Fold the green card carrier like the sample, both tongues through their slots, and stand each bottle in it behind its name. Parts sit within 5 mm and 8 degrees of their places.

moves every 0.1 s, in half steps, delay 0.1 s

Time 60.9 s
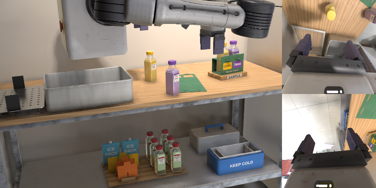C518 R563565574500600500472500596094e575527493 L497553665500600500528500404094e419521685

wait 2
Le500512500
Le506522498
hold
Le506522498
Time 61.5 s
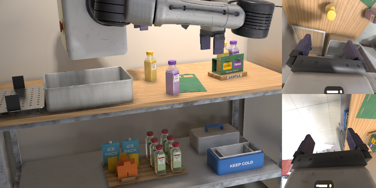C518 R563565574500600500472500596094e575527493 L497553665500600500528500404094e419524685

Le506526498
Le506528498
Le504526498
Le510532496
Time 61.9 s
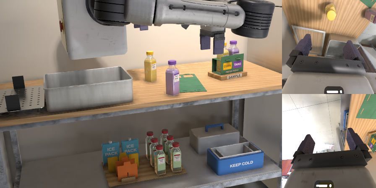C518 R563565574500600500472500596094e575527493 L497553665500600500528500404094e420528685

hold
hold
hold
hold
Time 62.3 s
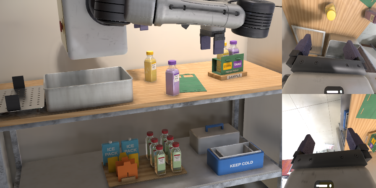C518 R563565574500600500472500596094e575527493 L497553665500600500528500404094e422532684

B500501504
B500503515
B500506530
B500509546
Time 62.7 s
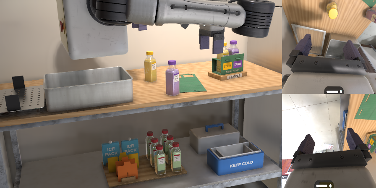C518 R562565577500600500469500595094e576527496 L493553666500600500531500405094e419532684

B501511558
B502513567
B502514572
B503514573
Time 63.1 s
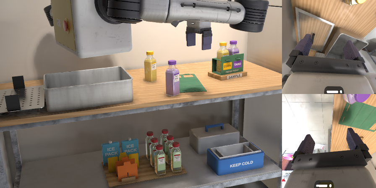C518 R553565600500600500453500588094e580527519 L469553676500600500547500412094e396532681

B503513570
B503511562
B504509551
B503506538
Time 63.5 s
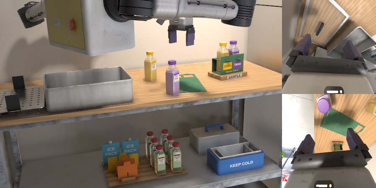C518 R538565623500600500437500578094e581527550 L441553681500600500563500422094e367533671

B501504522
hold
hold
hold
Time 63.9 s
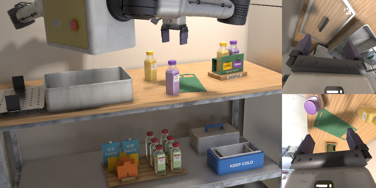C518 R533565629500600500433500574094e580527562 L434553682500600500567500426094e358532666

hold
hold
R508502494500482500460 L504500500499504478460e489540476
R520506487500462500460 L510500500499508456460
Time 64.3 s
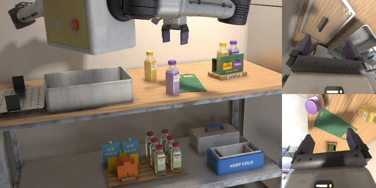C518 R534565628500600500432500573094e580527561 L434553682501600500567499426094e358532666

R531508477500442500460 L510500496499512446460
R535510473500430500500 L514498496501514444460
R539510473500424500500 L536500493503516444460
R541510475500422502500 L562504490505514448460
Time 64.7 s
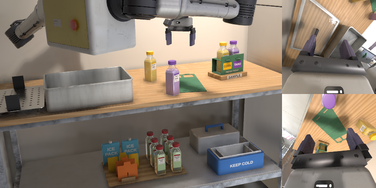C518 R540567624500600500407500538094e583527556 L437553681539592498555475420066e356552655

R541510473500422502500 L584510482507514468460
R539512473500424500460 L599514478508514488460
R537512475500424500460e515492464 L605514477510514498460
R537514477500426500466e515492462 L601514479510514500466
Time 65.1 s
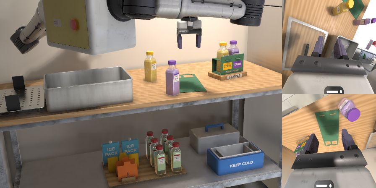C518 R548569618499600500402499482064e587527547 L455555677556583497540470414030e361558655

R530512481500440500500 L581512480508510504500
R520512485500456500500 L556510485506508510500
R514512488500462500500 L544510489504506514500e545448557
R514512490500464500500 L540510493504506516500e557480547
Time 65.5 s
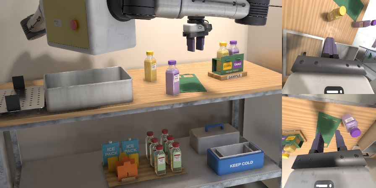C518 R554572614499600500416499445034e589526541 L471558673552585497535476409000e369546670

R518514488500460500500 L550512489506506518500
R520518487500452500500 L564514484505508520500
R522524485500444500500 L574514482505510524500
R522530485500436500500 L583514480505514528500e647534532
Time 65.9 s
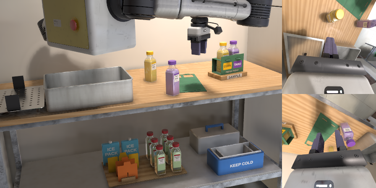C518 R558575612499600499438499421034e590527538 L483560671540592498532484407000e386549679

R518538486500430500500 L593516478507516530500e649498534
R514544488500424500500 L597516476507516532500e645470532
R512546490498426500500 L599516476505516532500e641452526
R508546494500446500500 L599518474503516532500e638442515
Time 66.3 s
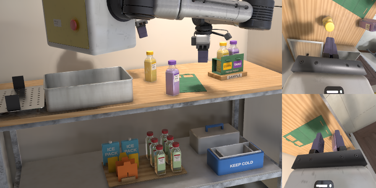C518 R561584609500600499485499401034e590529534 L502564666518598499524494403000e417551686

R504548498500472500500 L597518476503516530500e632436505
R500548500500490500500 L599516476503516520500e618434497
R500548500 L603516477502516508500e604450487
R500548500 L603516477500516500500e597474474
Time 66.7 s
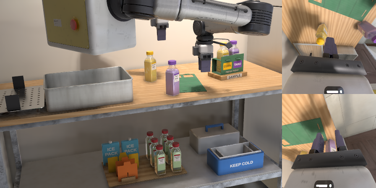C518 R562594609500600498505498400034e590533534 L523567661500600500513501401000e444538687

R500548498 L605520475498514498500
R500546500 L605524475498510498500
R498544500 L601532475
R500534500 L587552478
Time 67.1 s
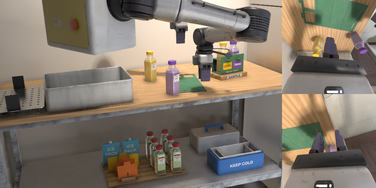C518 R562604609500600498504498400034e588538534 L545571657499600500505500400000e465535680

R498522500 L570574484
R500510500 L544594489
R500504500 L524604493
L508608498
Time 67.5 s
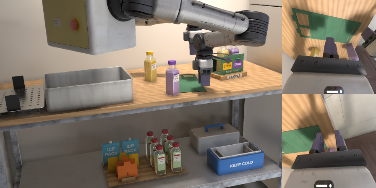C518 R562608609500600498504498400034e587540535 L558587654499600500505500400000e478540670

L500602498
L498582500
L498554500
L500526500
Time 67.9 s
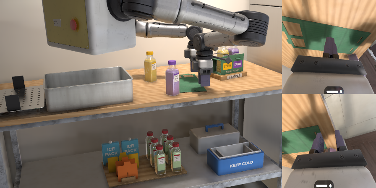C518 R562608609500600498504498400034e587541535 L558606653500600500505500400000e478550665

L500510500
hold
hold
R500512500500498500500 L500512500
R500526500 L500524500
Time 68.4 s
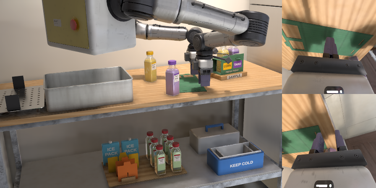C518 R562608609500600498504498400034e587541535 L558608653500600500505500400000e478551664

R500540498 L500538498
R500544496 L500542500
R502536498 L500538500502498500500
R500522500 L502522500
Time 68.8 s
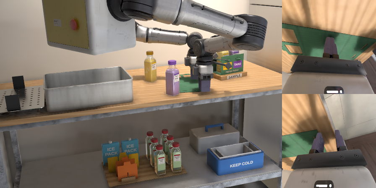C518 R562615608500600498505498400034e586544535 L558615653500600500505500400000e479554662

R500512502 L502512500
hold
R500506500 L500508500
hold
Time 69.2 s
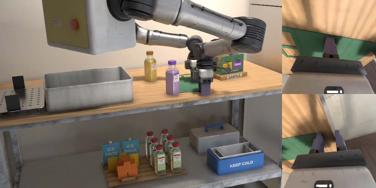C518 R562618608500600498505498400034e585546535 L559618653500600501505501400000e479555660

hold
R500502506500500500500
R500500510
R500498514e500492514
R500498512
R500494510
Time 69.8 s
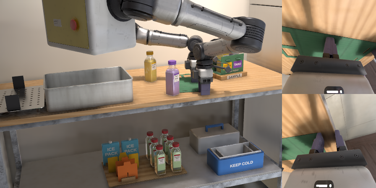C518 R562618610500600498505498400033e585545536 L559618653500600501505501400000e479555660

R500490508
R500482506
R498474506
R498462510
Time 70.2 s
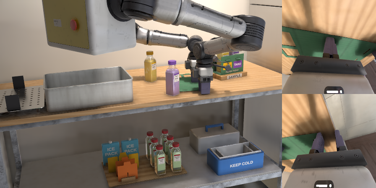C518 R563616610500600498505498400033e585544537 L559618654500600501506501400000e479555660

R498454516
R497448526
R497446536
R497448546
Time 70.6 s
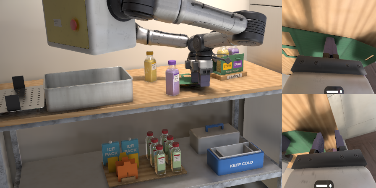C518 R562608613500600498505498400033e586540539 L559618654500600501505501400000e479555660

R497456548
R497468524
R502484496502500500500
R518522494516500500500
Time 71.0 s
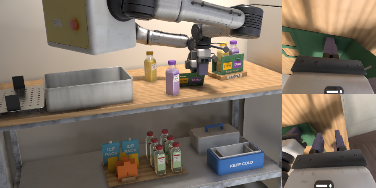C518 R562598620500600498505498400034e586536544 L559618654500600501506501400000e479555660

R530560511530500501500
R522572513536500501500
R508558506538500501500
R500524510538500503500
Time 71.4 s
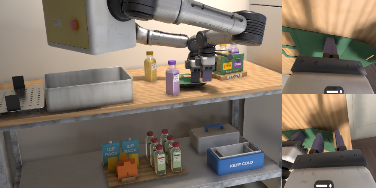C518 R566607621499599515505515401034e586542537 L559618654500600501506501400000e479555660

R497494522536500503495
R499466534526500501500e504492494
R497454536514500500500
R497454536506500500500
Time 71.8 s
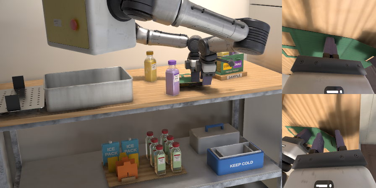C518 R566608625498593538505538408035e586546531 L559618654500600501506501400000e479555660

R497470526502500500495
R500484514
R500494504500500500495
hold
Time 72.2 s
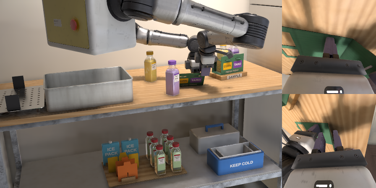C518 R566600631498591541505541409025e587543535 L559618654500600501506501400000e479555660

R500500498500500500495
hold
R500500498500500500495
hold
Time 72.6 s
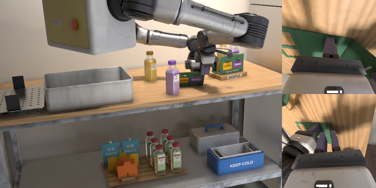C518 R566600631498591541505541409015e587543535 L559618654500600501506501400000e479555660

R498500500500500500497
hold
R498502498500500500497
R500502498
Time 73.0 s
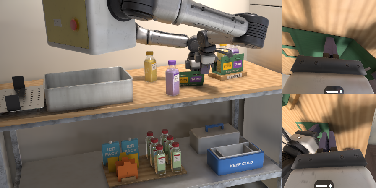C518 R566600631498591541505541409005e587543535 L559618654500600501506501400000e479555660

hold
hold
L496498502
L494488510
L483482536
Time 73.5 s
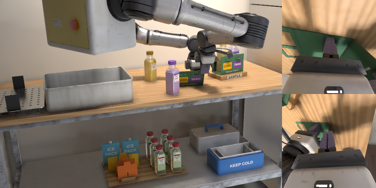C518 R566600631498591541505541409001e587543535 L559618654500600501505501400000e479555661

L473482559
L464494573
L462506571
L462508569
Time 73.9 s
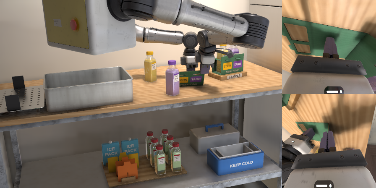C518 R566600631498591541505541409001e587543534 L554615664500600501505501400000e473554666

L466504565
L479508547e484492516
L491514524
R500496500 L500514506
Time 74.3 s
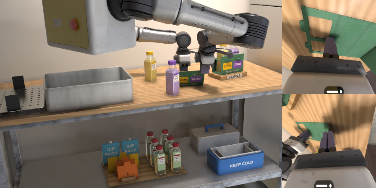C518 R566600631498591541505541409001e587543534 L547616677500600500506500400000e467553671

R500488500 L502512500
R500466506498500500500
R500444514496500500500
R497424530490500500500
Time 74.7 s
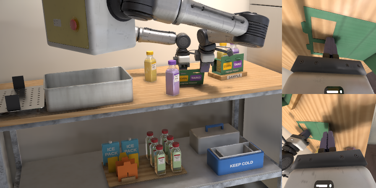C518 R566597632498591540504540409001e587541535 L547618678500600500505500400000e468553671

R497416546486500500500
R496412562486500500500
R496416574484500500500
R496426582484500498500
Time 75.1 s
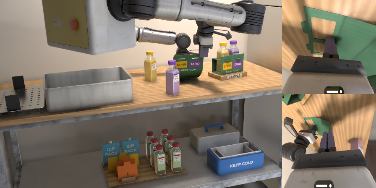C518 R566581640498595532505532405001e586532546 L547618678500600500505500400000e468553671

R494442580488500498500 L500504498
R495468552494500500500 L498486498500500506500
R498496518502500500500 L496464500500500512500
R502534482512500498500 L490444510498500518500
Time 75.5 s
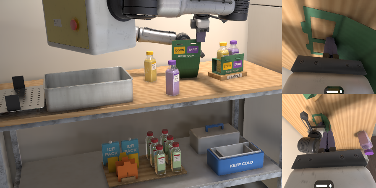C518 R565568654498598522505522403001e579524563 L547617678498600500505501400000e468553671

R503564458522500501500e532540431 L481440522497500524500
R503580446526500501500 L467456543499500526500
R503580444526500501500 L456480561499500526500
R501566444516500502500 L448498571497500528500
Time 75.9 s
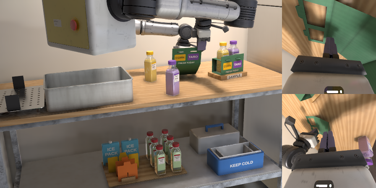C518 R565579647499594534505534406001e584531552 L543606683483599499505500400000e471546672

R501552444506500502500 L450504571497500528500
R505552448 L461526553499500526500
R505564452 L473542529499500524500
R501558466 L484528492500502516500
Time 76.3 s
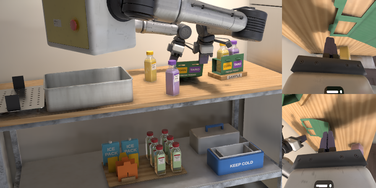C518 R566592636498591541505541409001e587539538 L533607697464593498506500400000e475544670

R498540482 L495498460
R500520496 L502484440e467502525
R500508502 L504486426e472504519
L506498410
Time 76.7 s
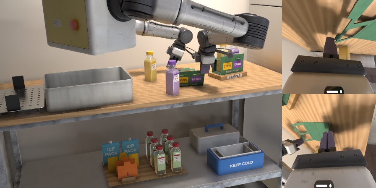C518 R566600631497591541505541409001e587543534 L531608692458591498505501400000e475546670

R494512496500502500505 L506510404
R490518494500502500505 L506518420
R488520494502502500505 L504514440494502498500
R490520498502500500500 L503488472496502484500
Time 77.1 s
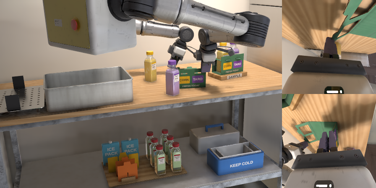C518 R567598632498592540505540409006e587542534 L532606680458591499506502400000e472547672

L500448510501500470500
L499430520503500462500
L502432498501500460500
L505444454499500460500
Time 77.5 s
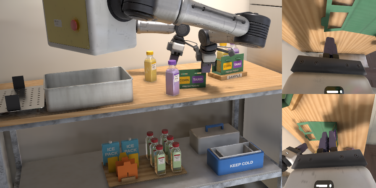C518 R567598631498591541505541409006e587542534 L533599678475597500505501400000e463545677

L506460420501500462500e460502517
R490518502494500500500 L505486400501500476500
R490516508488500500500 L503510396
R492514512482500500500 L502532404
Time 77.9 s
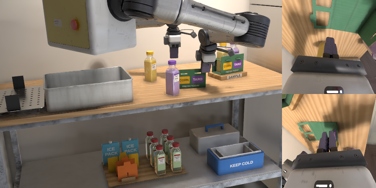C518 R567598631498592540505540408006e587542535 L535590664500600501505501400000e455546681

R492514514482500500500 L498544424
R492512514484500500500 L497542454
R492510512486500500500 L499534480
R492510508492500500500 L496518496
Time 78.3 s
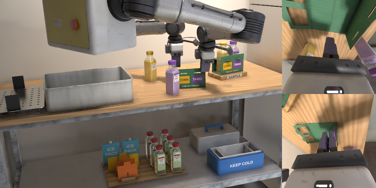C518 R567599633499596528505528404005e585540542 L536598648500600500505500400000e459552676

L496508500
hold
hold
hold
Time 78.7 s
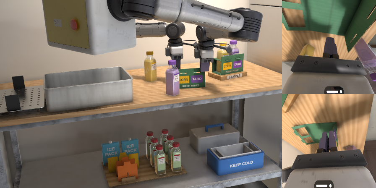C518 R566599634499597524506524403005e585539545 L536600647500600500505500400000e459553676

hold
L496502500
hold
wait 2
R496506492504500500500 L495500524500500508500
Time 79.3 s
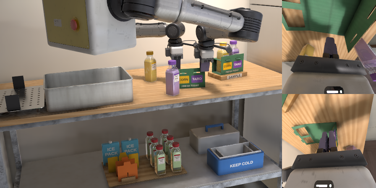C518 R566599634499597524506524403005e585539545 L536600647500600500505500400000e459553676

R499504480508498500500 L495500548500500518500
R503506470514498500500 L494500574499498526500
R505504466516500502505 L496498586499498530500
R505504466518500502500 L496498594497500532500
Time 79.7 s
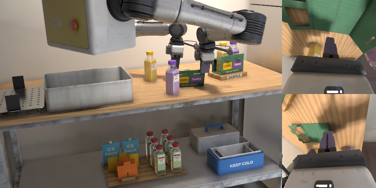C518 R566599630498595531506531405002e586540539 L535600659486599500506500400000e461551676

R501508470516500500500 L494498596497500534500
R501506480510500500500 L492498596499500534500
R500506490504500500500 L494500594499500530500
R500504496 L498512590500500518500
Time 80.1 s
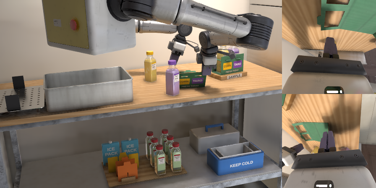C518 R567600624498591541506541409001e588542528 L533600678463593497506500400000e468545674

R500504498500500500500 L500528580
L499552546
L500570512
L502566490
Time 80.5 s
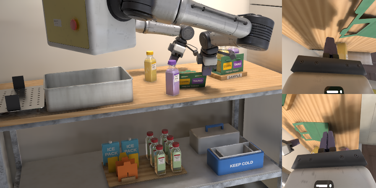C518 R567600624498591542506542409001e588543527 L533607692458591497506499400000e477544669

L502548488502500500500
L502522494
hold
hold
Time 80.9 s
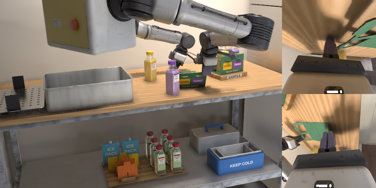C518 R567600624498591542506542409001e588543527 L533615690458591497506500400000e480548664

hold
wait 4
L500500490
R500506500 L498496484500498500500
L496484482e484492520
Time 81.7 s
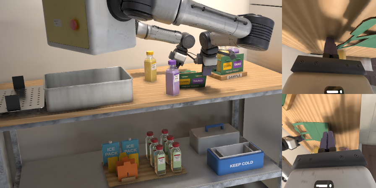C518 R567600624498591542506542409001e588543527 L533615689458591497506500400000e479549665

Re502494506 L498472484
L499462480
L499458472
L499460466
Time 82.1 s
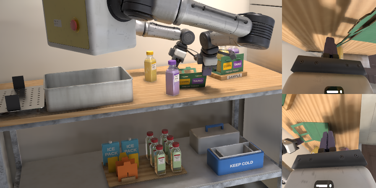C518 R567600624497591542506542409001e588542527 L533609685458591497507500400000e476547669

L497468464
L497482476
hold
hold
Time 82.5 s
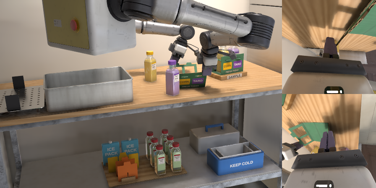C518 R567600624497591542506542409001e589542527 L533603680458591497507500400000e472545672

hold
L497504476
L495506456
L495518450500500500500
L499526456
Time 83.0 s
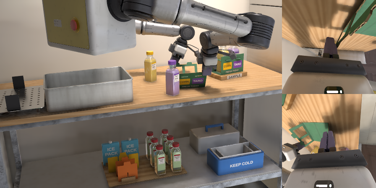C518 R567600624497591542506542409001e589542527 L533603675458591497507500400000e472547672

L501524464
L501512476500500498500
L502480496500500484500
L504450510503500470500e453478541
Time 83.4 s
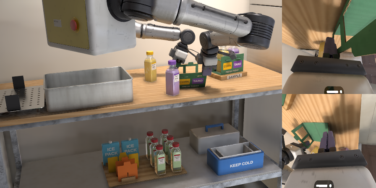C518 R567600624497591542506542409001e588542527 L533607668459591497507500400000e471550670

L504432510503500462500e441474547
L506434494501500460500e443480539
L509444458501500460500e451492527
L510460422503500464500
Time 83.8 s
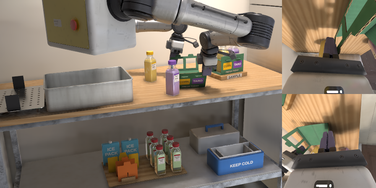C518 R567600624498591542506542409001e588542527 L534595669482598499507500400000e461546679

R498504504494500500500 L511486398501500476500
R498500508490500500500 L509510394
R498500512484498500500 L508532404
R498498514480500499500 L506542424
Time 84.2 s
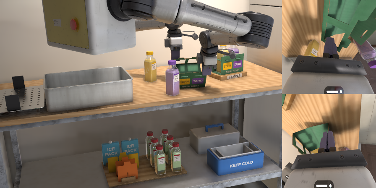C518 R567600625498592539506539408001e588541529 L536591650500600500507500400000e459549678

R498500514478500499500 L503544454
R498500512482500500500 L501534480
R498502508488500500500 L498520496
hold
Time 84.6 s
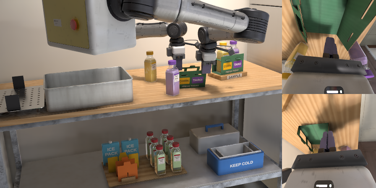C518 R567599627498596527507527404001e587539537 L537599639500600500507500400000e463554673

hold
hold
L500500500
hold
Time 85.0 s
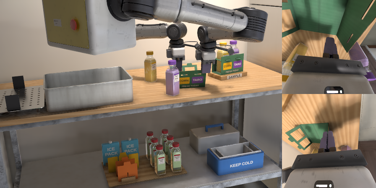C518 R567599628498597525507525403001e587538538 L537600639500600500507500400000e462555673

L500496504
L497484526500500504500
L495474552500498510500
L492468582500498514500
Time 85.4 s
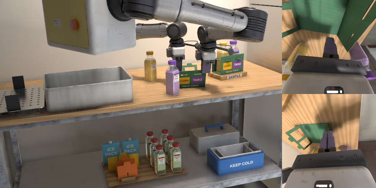C518 R567599628498597525507525403001e587538538 L537599641499600500507500400000e462554674

L490470598500500518500
L487478608500500518500
L487488608500500518500e498464518
L487502608500500516500
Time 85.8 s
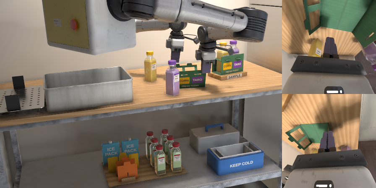C518 R567599628498597525507525403001e587538538 L535593660488599499508500400000e461547678

L490514598500500510500
L492544564
L497566524500500502500
L500556484
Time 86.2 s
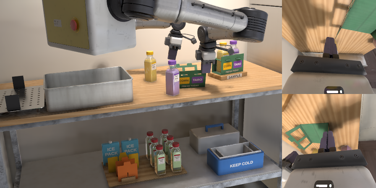C518 R567599628498597525507525403001e587538538 L533596680480598498508500400000e460544680

L503526462
L503502454502500496500
L505492454502500494500
L503490458500500492500
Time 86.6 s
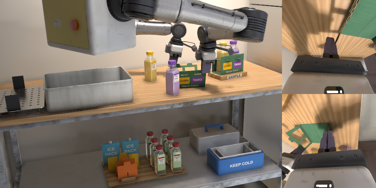C518 R567599628498597525507525403001e587538538 L533603675480598499508500400000e461548677

L505486458500500488500
L505474452501500480500
L507466442501500476500e480498509
L508470436501500480500e490498506
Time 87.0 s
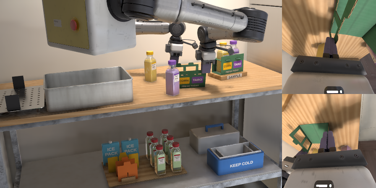C518 R567599628498597525507525403001e587538538 L534599665489599500508500400000e459549678

L508480436500500486500
L506492436
L504500436
L503512442
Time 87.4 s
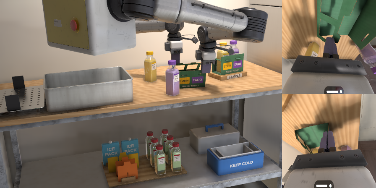C518 R567599628498597525507525403001e587538538 L536595652500600500508500400000e458550678

L503520450
L503524460
L501524470
L500516486
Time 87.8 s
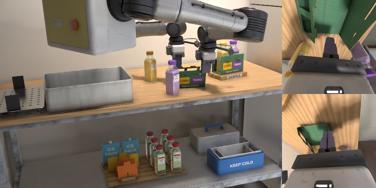C518 R567599628498597525507525403001e587538538 L537598642500600500508500400000e462553674

hold
L500500500
hold
hold
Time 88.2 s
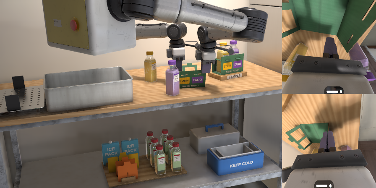C518 R567599628498597525507525403001e587538538 L537600640500600500508500400000e462554674

L498498504
L495482526500500504500
L495464554500500508500
L492462584500500514500
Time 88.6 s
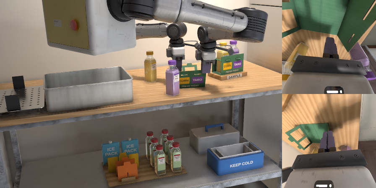C518 R567599628498597525507525403001e587538538 L536599641499600500508500400000e462554674

L489472602500500518500
L487484610500500518500
L487492610498500518500
L487500612500500516500
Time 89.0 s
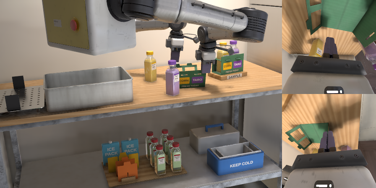C518 R567599628498597525507525403001e587538538 L535592661488599499508500400000e460547679

L491508602500500512500
L494528568e504492500
L497548528
L498554498
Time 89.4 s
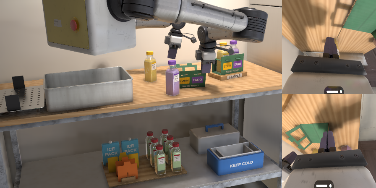C518 R567599628498597525507525403001e587538538 L533594682479598498508500400000e461543680

L500546482
L502528482
L500514486
hold
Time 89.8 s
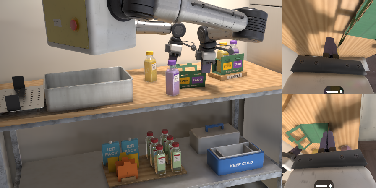C518 R567599628498597525507525403001e587538538 L533604680479598498508500400000e461547678

hold
hold
L502498482
L503498468500502500500
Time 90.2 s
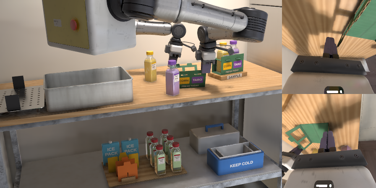C518 R567599628498597525507525403001e587538538 L533604679479598498508500400000e461547678

L503496460500502498500
L503494460500500496500
L503492464500500494500
L503490466500500492500
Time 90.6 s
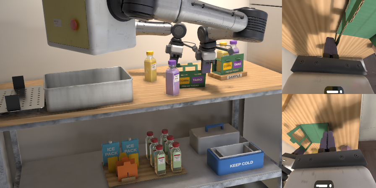C518 R567599628498597525507525403001e587538538 L533603672481598499507500400000e461548677

L503486470500500486500
L505482472500500484500
L502488482500500490500
L500496492500500496500
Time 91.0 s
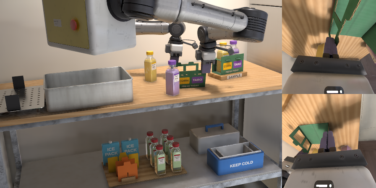C518 R567599628498597525507525403001e587538538 L534600665490599500507500400000e458549678

L500500498
hold
L500498496
L502488482500500494500
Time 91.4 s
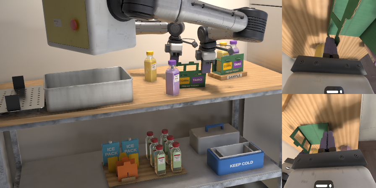C518 R567599628498597525507525403001e587538538 L534600664491600500507500400000e458549678

L505478464500500488500
L505480450500500488500e498496502
L505486444500500490500
L505494442
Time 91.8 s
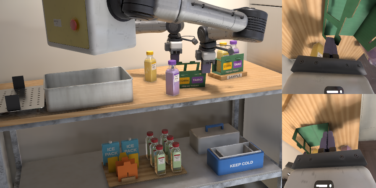C518 R567599628498597525507525403001e587538538 L535596658498600500508500400000e457549679

L503502442
L503510446
L501516452
L501518462
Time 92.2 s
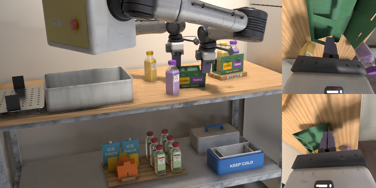C518 R567599628498597525507525403001e587538538 L536596646500600500507500400000e460551676

L501518470
L500514484
L500510492
L500506498
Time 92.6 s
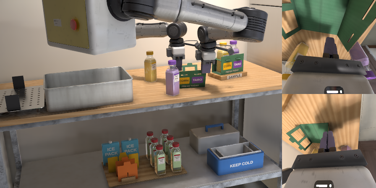C518 R567599628498597525507525403001e587538538 L537599640500600500507500400000e462554674

hold
hold
hold
L501480524500500506534
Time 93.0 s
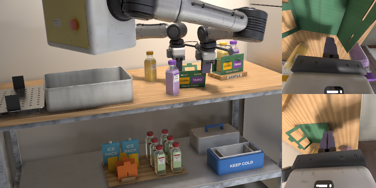C518 R567599628498597525507525403001e587538538 L537600640500600500507500400000e462554673

L503462554500500512500
L500460584500500516500
L494472598500500518500
L491484606498500518500
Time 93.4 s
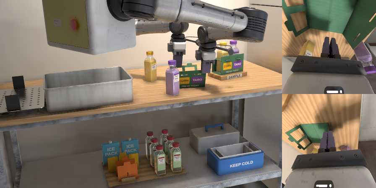C518 R567599628498597525507525403001e587538538 L537594650493600500507500400009e463549676

L491492604498500518500
L494502590500500518500
L494512566500500516500
L497530532
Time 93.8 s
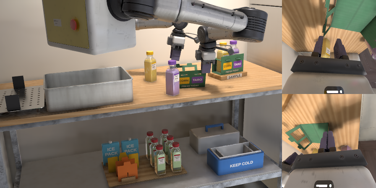C518 R567599628498597525507525403001e587538538 L535592671480598498508500400034e463544678

L498546506
L500554488502500500500
L500550484
L500540486e504514492
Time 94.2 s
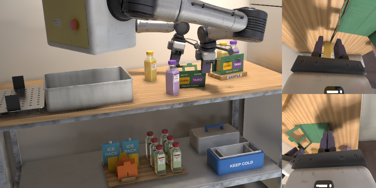C518 R567599628498597525507525403001e587538538 L535601674476597498508500400034e465547676

L500526490
L500514496
hold
hold
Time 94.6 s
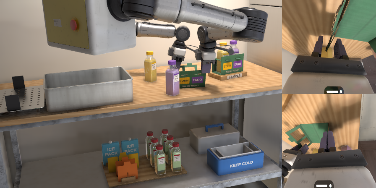C518 R567599628498597525507525403001e587538538 L535607672476597499508500400034e466549674

hold
L500498488500500500495
L501498478
L503496466500500498500
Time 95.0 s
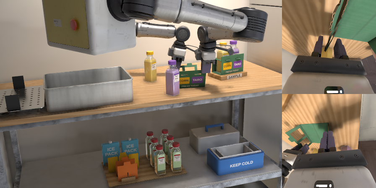C518 R567599628498597525507525403001e587538538 L535607671476597499508500400034e466549674

L503490458500500494500
L503480454500500486500
L503470456501500478495
L501466458501500472500
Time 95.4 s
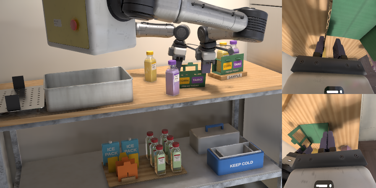C518 R567599628498597525507525403001e587538538 L536604662483599499508500400025e464550675

L501466456501500472496
L501466460500500482500
L501464462500500492500
L503464460
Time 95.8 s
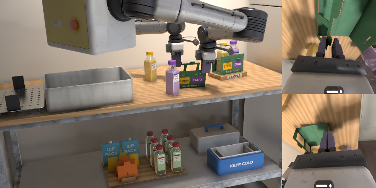C518 R567599628498597525507525403001e587538538 L537596654499600500508500400020e459550677

L503470454
L503480452
L503488452e518496492
L503494460
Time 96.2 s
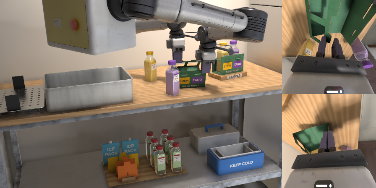C518 R567599628498597525507525403001e587538538 L537590644500600500508500400020e462550676

L503498470
L500500482
hold
hold
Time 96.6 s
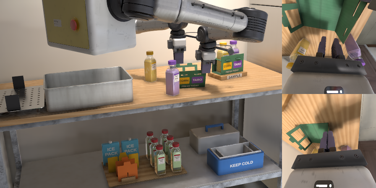C518 R567599628498597525507525403001e587538538 L538590639500600500508500400020e465549675

hold
hold
hold
L499502544500500500495
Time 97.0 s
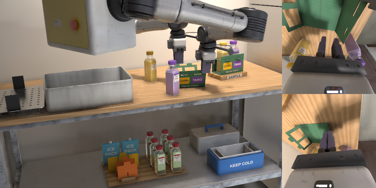C518 R567599628498597525507525403001e587538538 L538590639500600500508500400020e465549675

L500502590500500504500
L501502614500500506500
L503502614500500508500
L501506612500500510500
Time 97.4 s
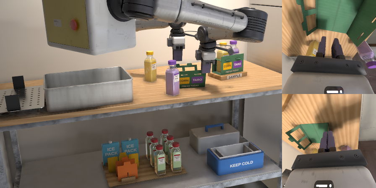C518 R567599628498597525507525403001e587538538 L538590657496600500508500400016e461547678

L499508610500500512495
L500516596500500512500
L500524576500500510497
L499538544502500506500
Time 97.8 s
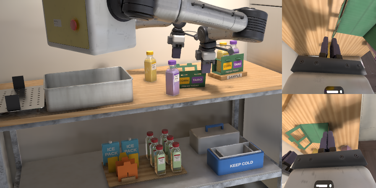C518 R567599628498597525507525403001e587538538 L538593679488599499508499400006e461543679

L500550518502500502497
L500558496
L500556486
L501542476e504512492
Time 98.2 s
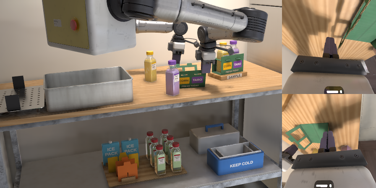C518 R567599628498597525507525403001e587538538 L538603682486599499508500400000e463546677

L503522470e504506494
L503504464
L501496458
L503490456500500496500
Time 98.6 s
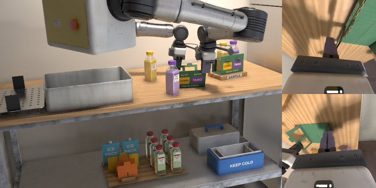C518 R567599628498597525507525403001e587538538 L539607676487599499508500400000e464549675

L503488456500500492500
L505486456500500490500
L505484452500500488500
L505484452500500486500
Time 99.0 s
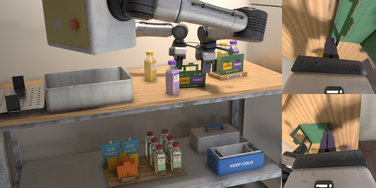C518 R567599628498597525507525403001e587538538 L540604666492600500508500400000e463550676

L503486456500500486500
L503492472
hold
hold
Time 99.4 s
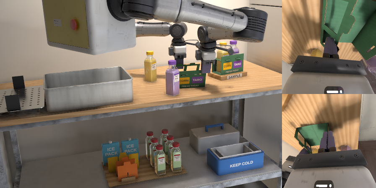C518 R567599628498597525507525403001e587538538 L540602659500600500508500400000e461551676

hold
L498496518
L497490536
L497480544
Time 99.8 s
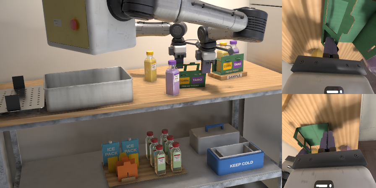C518 R567599628498597525507525403001e587538538 L540601661500600500508500400000e460551676

L497470536
L498460520
L498456502
L501468480
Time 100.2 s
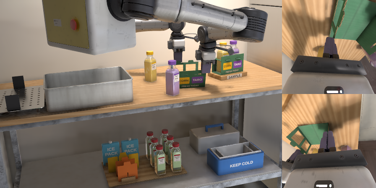C518 R567599628498597525507525403001e587538538 L540594667500600500508500400000e459547679

L503484470
L503494474
hold
hold
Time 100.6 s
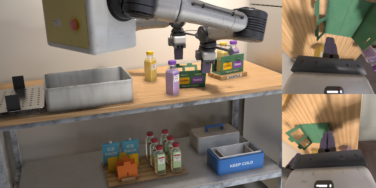C518 R567599628498597525507525403001e587538538 L540591663500600500508500400000e460546679

hold
L511520478490500500500
L527542457478500501500
L545560451474500503500e547528461
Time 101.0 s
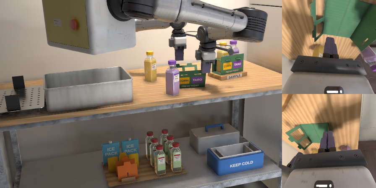C518 R567599628498597525507525403001e587538538 L542593660500600495508495400000e461547678

L555570461474500503500
L542574481476502503500
L522574499478502501500
L506560510482500500500
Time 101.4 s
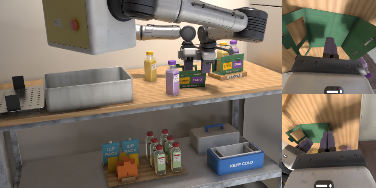C518 R567599628498597525507525403001e587538538 L551608654497597477507477403000e471554669

L500544514486500498500
L500526512
L500518506498500500500
L500510500
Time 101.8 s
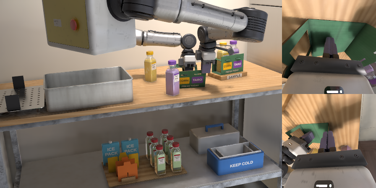C518 R567599628498597525507525403001e587538538 L552616656497595469507469405000e472558665

R498502500 L498508500
R498492500
R498476502
R498458508
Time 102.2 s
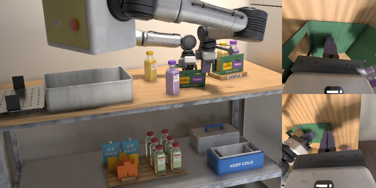C518 R567598628498597525507525403001e587538539 L552617656497595469507469405000e473558664

R498446518
R497442532498500500500
R495444546496500500500
R495452554492500498500
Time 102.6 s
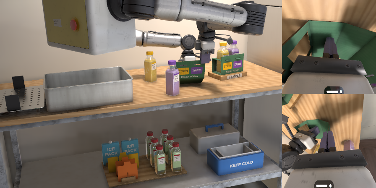C518 R566587633498597523507524403001e587533542 L552617656498595469507469405000e473558664

R495464558488500498500
R497480548488500500500
R497490534492500500500
R498496516496500498500
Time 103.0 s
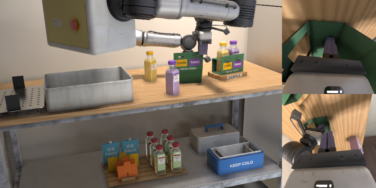C518 R566581643499599515507515401001e583529555 L552617656498595469507469405000e473558664

R498498506
hold
hold
R501506476508500500500
R503514452516500500500
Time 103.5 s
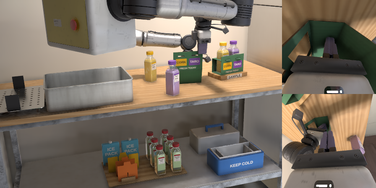C518 R565581644499599514507514401001e581528558 L552617656498595469507469405000e473558664

R504530434516500502500
R504544436512500502500e524522427 L498504496
R503556448506500500500 L498492494508500502500
R503562462 L494478490514500502500
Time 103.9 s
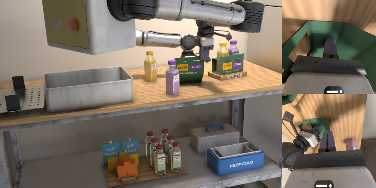C518 R566587633498597524507524403001e587532544 L552617656498595469507469405000e473558664

R503550478 L482466484518500500500
R500532492 L470460481520498499500
R500522498 L465458479522498499500
R500520498 L467456477522500499500
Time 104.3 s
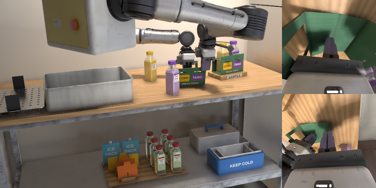C518 R567597628498597524507525403001e587537539 L548611653498598481508481402000e469556668

R500514498 L475454475518500498500e485476524
L481450476514500498500e494476518
L485448478512500498500e498478514
L485444478512500498500
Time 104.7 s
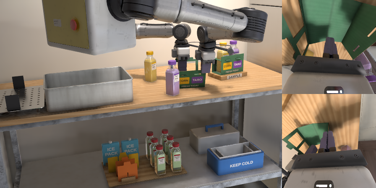C518 R567599628498597525507525403001e587538539 L543601648499600495508495400000e464552673

L485428480
L484414484502500500500
L488440492
hold
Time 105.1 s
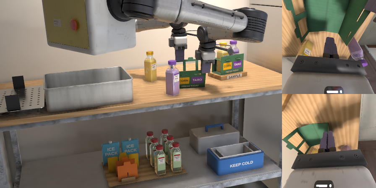C518 R567599628498597525507525403001e587539539 L539586644500600500508500400000e464547676

hold
hold
L500500500
hold
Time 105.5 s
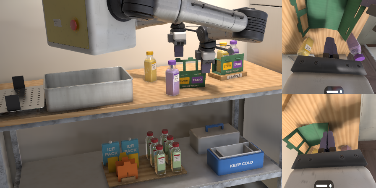C518 R567599628498597525507525403001e587539539 L539584644500600500508500400000e464546677

L500498514500500500540
L495498538500500500540
L493498556500500500540
L490498562500500500540
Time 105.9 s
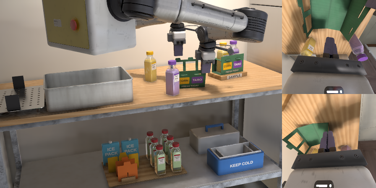C518 R567599628498597525507525403001e587539539 L538583649500600500508500400000e463545678

L490500574500500500540
L486502594500500500540
L483506608500500500538
L483510610
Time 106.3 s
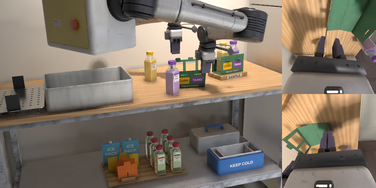C518 R567599628498597525507525403001e587539539 L536583666500600500508500400029e457543681

L488524590
L493542550e490506502
L498552510e496514496
L500548486
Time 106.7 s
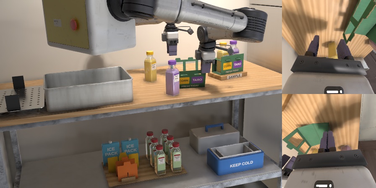C518 R567599628498597524507525403001e587538539 L534590681500600500508500400054e452542684

L501534470
L503516458
L503500450498500500500
L503492444492500500500
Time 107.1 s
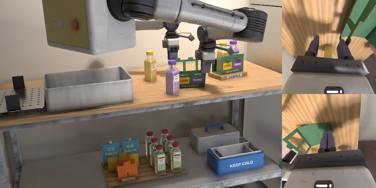C518 R567599628498597525507525403001e587538539 L534595674500600500508500400054e453546682

L504494438484500498500
L504502434480500498500
L504514436478500499500
L504522440478500499500
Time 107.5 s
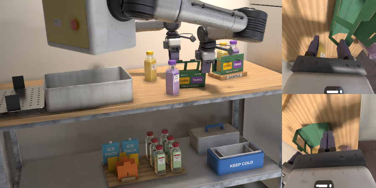C518 R567599628498597524507525403001e587538539 L535595662501599489508489401054e453549680

L503522458484500500500
L501512480492500500500
hold
R500504500
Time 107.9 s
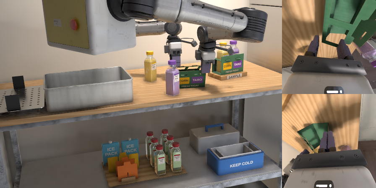C518 R567599628498597525507525403001e587538539 L536598654502598479508479402054e454553678

hold
L500506500496500500513
L500514500486500498500
L500520496480500498500
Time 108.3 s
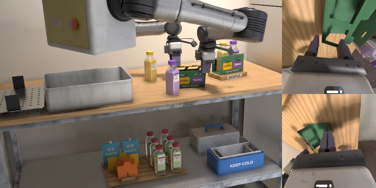C518 R567599628498597525507525403001e587538539 L536599654502597477508477403054e454554678

L498520488478500499500
L501516478
L501508474502500500496
L503498472512500500500
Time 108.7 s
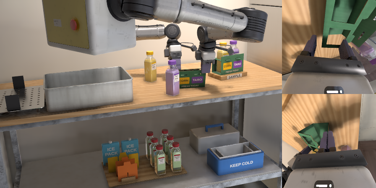C518 R567599628498597524507525403001e587538539 L536603652502594466507466406067e453557676

L503494472516500500495
L503494474516500500495
L501496478514500500500
L500498484510500500497
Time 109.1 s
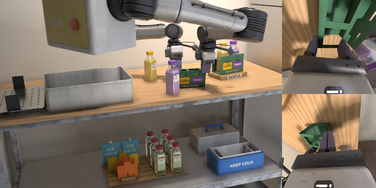C518 R567599628498597525507525403001e587538539 L536601646502597477508476403058e455557676

Le506492502
hold
hold
hold
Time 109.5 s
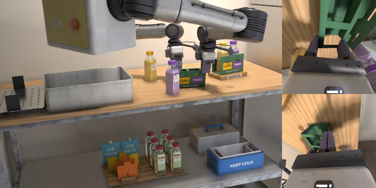C518 R567599628498597525507525403001e587538539 L536601645502598480507480402055e456556676

R500502506488500500500
R500500514476500497500
R498500518472502497500
R498500516476502497500 L500500500
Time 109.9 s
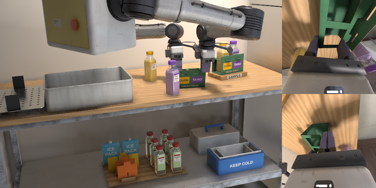C518 R566599630499599515508515401001e586537543 L536601645502598480507479402055e456556676

R498502510482500498500 L500502494
R500502506488500498500 L500502490
R500504504492500500500 L500502488
R500504502494500500500 L498502488
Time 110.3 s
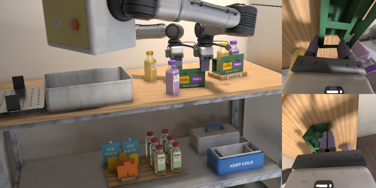C518 R566598632500600503507503400001e583536551 L536601644502598480507480402055e457556675

R500504502494500498500 L500502490
R500504502494502498500 L500502492
R500504500496502500500 L500500494
R500504500
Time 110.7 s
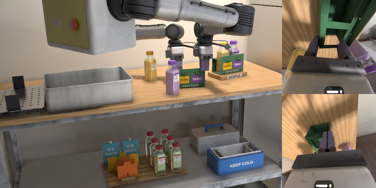C518 R566598633500600500507500400001e582535554 L536602642502598480508480402055e457556675

R500504500498500500500
hold
hold
R498504500498502500500 L500500496
R498504502496502500500
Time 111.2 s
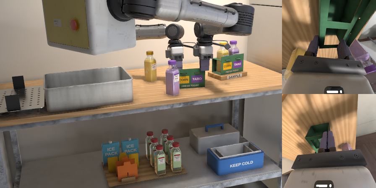C518 R566598633500600499508499400001e582535554 L536602642502598480508480402055e457556675

L500500494
R498504502496502500500
hold
R498506500500502500512
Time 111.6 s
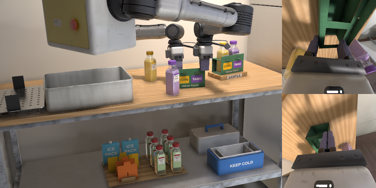C518 R566598633500600497508497400001e581535556 L536602642502598480508480402055e457556675

R498506498
R500504496502502500500
hold
hold
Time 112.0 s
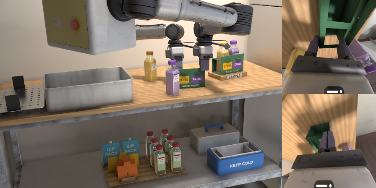C518 R566599633501600497508497400006e581535555 L536601642502598480508480402055e457556675

L500500502
R500500502
hold
hold
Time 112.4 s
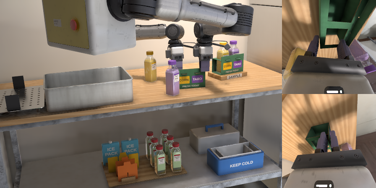C518 R566599633501600498507498400013e581536555 L537602641502598480507479402055e457556675

R500484498500500500511 L500482502504498502500
R500466496502500500540 L498462504510498502500
R502444484506498500540 L498442502516496500500
R505434468510494500540e531460451 L492434496518496502500
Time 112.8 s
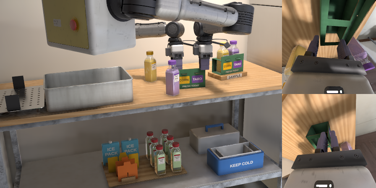C518 R566596632501600498507498400013e582534554 L536598642501598483508483402055e458554676

R505438450512494502540 L484432486518496502500
R505454440512494502540 L481440478518496502500
R503470448508496502534 L481458480514496502500
R501480466506496502500 L486474484510498502500
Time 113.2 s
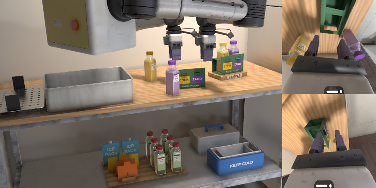C518 R567583623500600506511506401039e588528542 L534584639501600496512496401055e461548678

R500490486 L494488494
R502496496 L498494498
hold
L500500500
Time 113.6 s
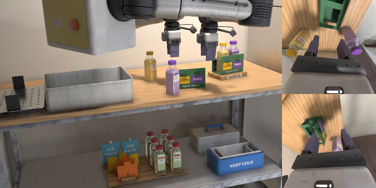C518 R568581619499600509513509401064e590526536 L532581637500600500513500401055e462546678

R498496500 L500496502500498500510
R490476498498492500500 L494476508500492500500e496476512
R474458495496480498500 L484458520500480500500e485454526
R442460491496466498500 L463460547500464500500e457458535
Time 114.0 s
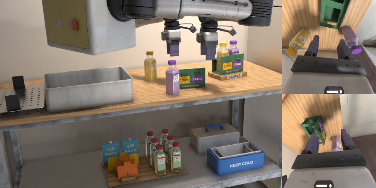C518 R567579618498600508515509401064e590525536 L531579638500600500515500401055e462544679

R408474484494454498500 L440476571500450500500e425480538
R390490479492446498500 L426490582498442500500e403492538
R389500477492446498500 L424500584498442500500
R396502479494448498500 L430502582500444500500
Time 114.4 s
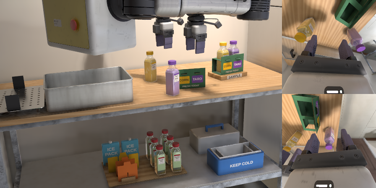C518 R550573615499600504544504410064e589522541 L520573650500600500546500411065e448539686

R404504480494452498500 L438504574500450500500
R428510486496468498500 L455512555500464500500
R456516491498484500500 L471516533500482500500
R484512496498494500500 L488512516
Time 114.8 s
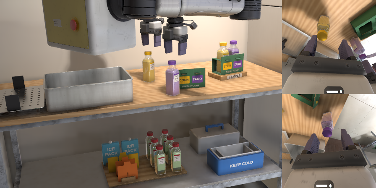C518 R531574611500600500571500429064e586523551 L507574666501600500574499433065e430538690

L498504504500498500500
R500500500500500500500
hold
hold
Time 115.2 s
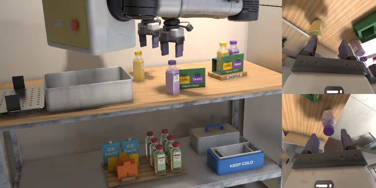C518 R529575611500600499573499431064e585524552 L506575668501600500576499435065e427539690

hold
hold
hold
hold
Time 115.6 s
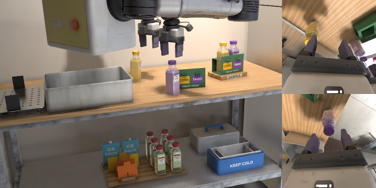C518 R528575611500600500572500431064e585524552 L506575667501600500576499435065e428539690

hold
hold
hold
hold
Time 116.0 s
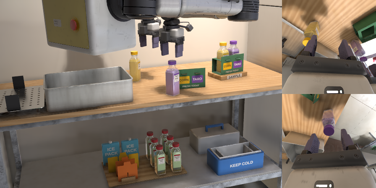C518 R528575611500600500572500431064e585524552 L506575667501600500576499435065e428539690

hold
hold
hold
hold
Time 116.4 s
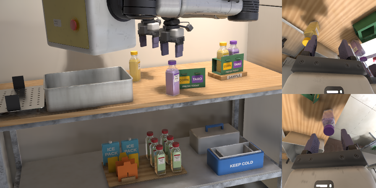C518 R529575611500600500572500431064e585524552 L506575667501600500576499435065e428539690

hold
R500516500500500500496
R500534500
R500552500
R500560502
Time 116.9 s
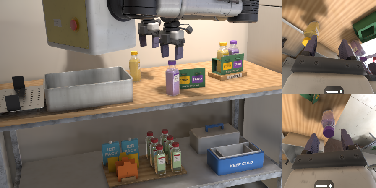C518 R529579611500600499572499431064e585526552 L506575668501600500576499435065e428539690

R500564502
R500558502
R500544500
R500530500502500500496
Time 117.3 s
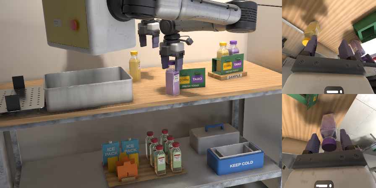C518 R529591611500600499572499431060e583533552 L506575668501600500576499435065e428539690

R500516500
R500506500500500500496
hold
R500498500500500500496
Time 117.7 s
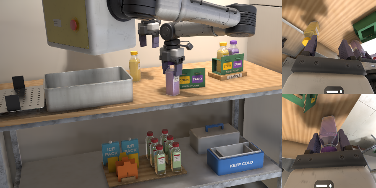C518 R529596611500600500572500431052e583536551 L506575667501600500576499435065e428539690

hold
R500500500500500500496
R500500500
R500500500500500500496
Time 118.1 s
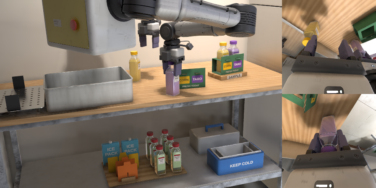C518 R529595611500600500572500431046e583536551 L506575667501600500576499435065e428539690

hold
R500496500 L496498502500498500500
R500476500500502500500e504482502 L480490505500488500500
R500448500500508500500e508464502 L456482511500476500500
R500418502500520500500 L430486516500462502500
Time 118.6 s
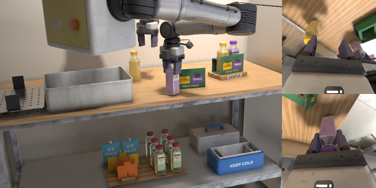C518 R529592611500600500572500430045e583535551 L503574668501600500580499440065e426538690

R502402506500530500500 L417498520500454502500
R517404520500534500500 L430510514500462502500
R535420537500536500500 L456514509500476500500
R557450555500536500500 L484512504500488500500
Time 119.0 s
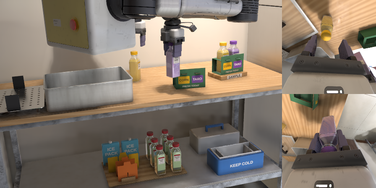C518 R531574613500600500555500417045e585524552 L488574671500600500593500464065e410536690

R568476570500534500500 L496504502
R572494576500534500500
R572498576500536500500
R570502572500534498500
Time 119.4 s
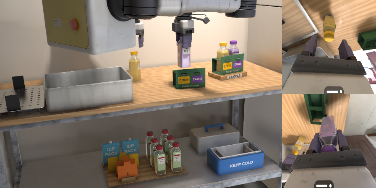C518 R544569628499600499532500405045e584521555 L487575672500600500594500467065e408536690

R564506566502530498500e483496532
R547512549502522498500
R529516529500512498500
R512514512500504500500
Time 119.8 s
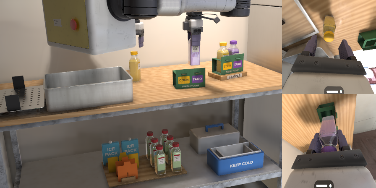C518 R556570640500600500513500401045e581521561 L487575672500600500594500467065e408536690

R504506504
hold
hold
R502512500 L500512502500500500496
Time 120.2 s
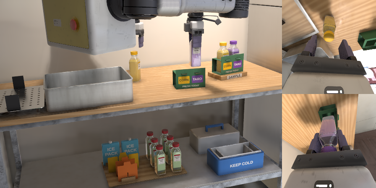C518 R557572641500600500512500401045e580522562 L487575672500600500594500467065e408536690

R502526500 L500526502
R500536500500498498500 L500540500
R500538500 L502546500
R500552502500500500500 L500550500
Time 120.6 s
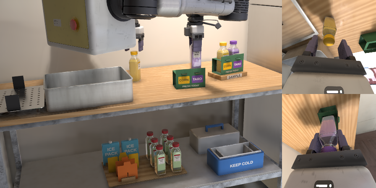C518 R557578641501600500513500401045e580524562 L487581672500600500594500467061e407538689

R502564502 L500548500
R500568500 L500548500
R500556498 L500544500
R500536500 L500534500
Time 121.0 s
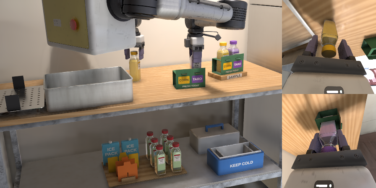C518 R557591641500600500513500401045e578531563 L487591672500600500594500467061e407542688

R500522500500500500513e498504502 L502520502502500498496
L500510502
L500504500500500500500
R500500500 L500500500
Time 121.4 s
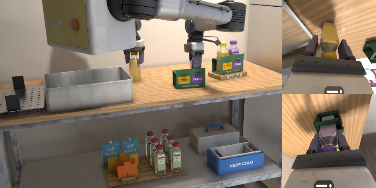C518 R557595641500600500513500401046e577533563 L487595672500600501594500467061e407544687

L500500500500500500496
hold
L500500500500500500496
hold
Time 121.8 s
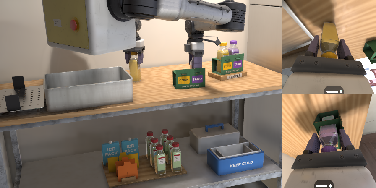C518 R557595641500600500513500401058e577533563 L487595672500600500594500467050e407544687

L500498500500500500496
hold
L500498500500500500496
Le502492502
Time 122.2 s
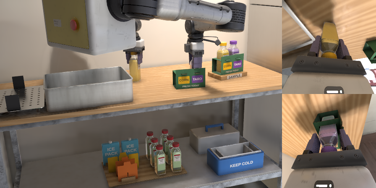C518 R557595641500600500513500401058e577534563 L487595672500600500594500467046e407544687

R500496500 L500494500500500500496
R500474500 L500474502500502500500
R500446500 L500448500500508500500
R502416500 L502418500500520500500
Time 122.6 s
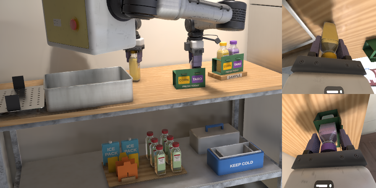C518 R557591640500600500513500401058e577532563 L487592672500600500594500466045e407542688

R504402494 L506402498500534500500
R511418462 L524404489500540500500
R520448424 L547420473500542500500
R529478399 L571452456500542500500
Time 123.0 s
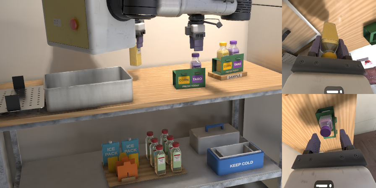C518 R558574636500600500513500401058e581524559 L490573671500600500583500444045e409536690

R533494391e543490399 L585478446500542500500
R531502391e537492393 L591494444500544500500e610506495
R529500391e531494391 L591498446500542500500e606502489
R529500391e523496389 L591500448500542500500
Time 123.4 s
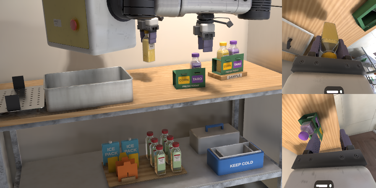C518 R565572613501600500513500401058e590521539 L507569660500600500561500421045e430536690

R529502391e515498390 L589500446500542500500
R529502395e509496388 L589498444500542498500
R526500405e503494396 L589498446500542498500
R520500428e498494424 L587500448500540500500
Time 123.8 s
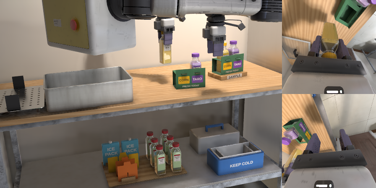C518 R571572591501600500513500401058e594521515 L526569648500600500535500406045e452537685

R513500452 L579504454500536500500
R507500476 L559510467500524500500
L534514481500512500500
L512512492
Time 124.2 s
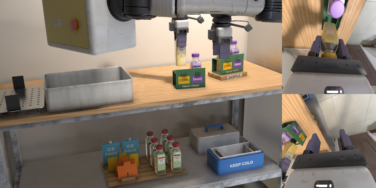C518 R574572582500600500513500401058e593520503 L541571640500600500513500401045e469536678

hold
hold
hold
L500510500500500498500
L502524500
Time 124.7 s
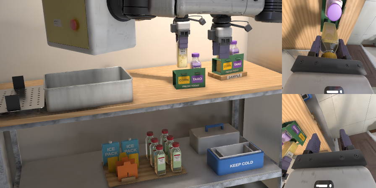C518 R573572582500600500513500401058e593520503 L542572639500600500513500401045e470537676

L500534500
L500538500
L500552502
L500564502
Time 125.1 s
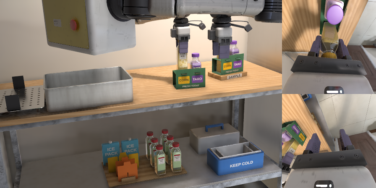C518 R573572582500600500513500401058e593520503 L542578639501600500512500401045e469540676

L500566500
L500556498
L502538500
L500522500500500500513
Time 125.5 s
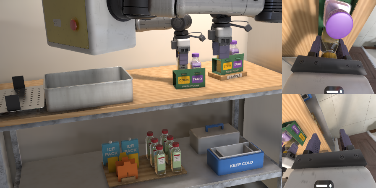C518 R573572582500600500513500401058e593520503 L542592639501600500512500401045e468547674

L500508502
hold
hold
hold
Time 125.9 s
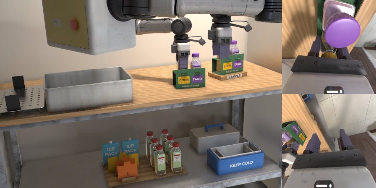C518 R573572582500600500513500401058e593520503 L542595639501600500512500401045e468548673

L500500500
L500496498
L500476498
L500450500e506470510
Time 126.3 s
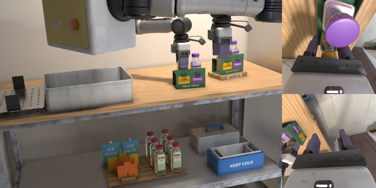C518 R573572582500600500513500401058e593520503 L542594639501600500512500401058e468548673

L500424502
L496408504
L480410511
L459426525
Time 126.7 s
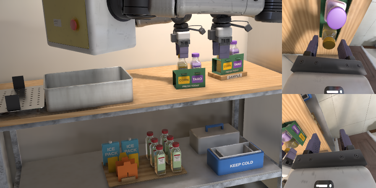C518 R573572582500600500513500401058e593520503 L542580639501600500512500401058e469541676

L439458538
L431486544
L439500536
L459502523
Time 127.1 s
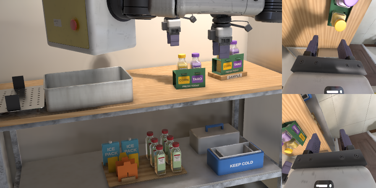C518 R573572582500600500513500401058e593520503 L531570646501600500512500401058e458536683

L482502512
hold
hold
hold
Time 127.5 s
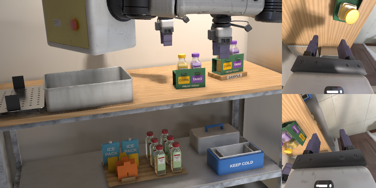C518 R573572582500600500513500401058e593520503 L525570650501600500512500401058e453537685

hold
hold
hold
hold
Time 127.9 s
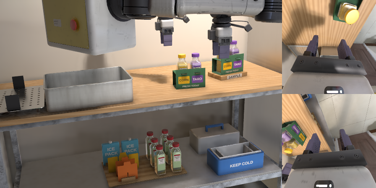C518 R573572582500600500513500401058e593520503 L525570650501600500512500401058e453537685

hold
hold
hold
hold
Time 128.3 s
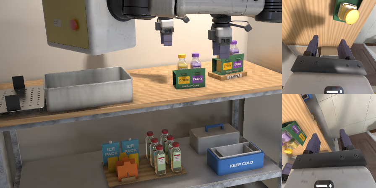C518 R573572582500600500513500401058e593520503 L525570650501600500512500401058e453537685

done
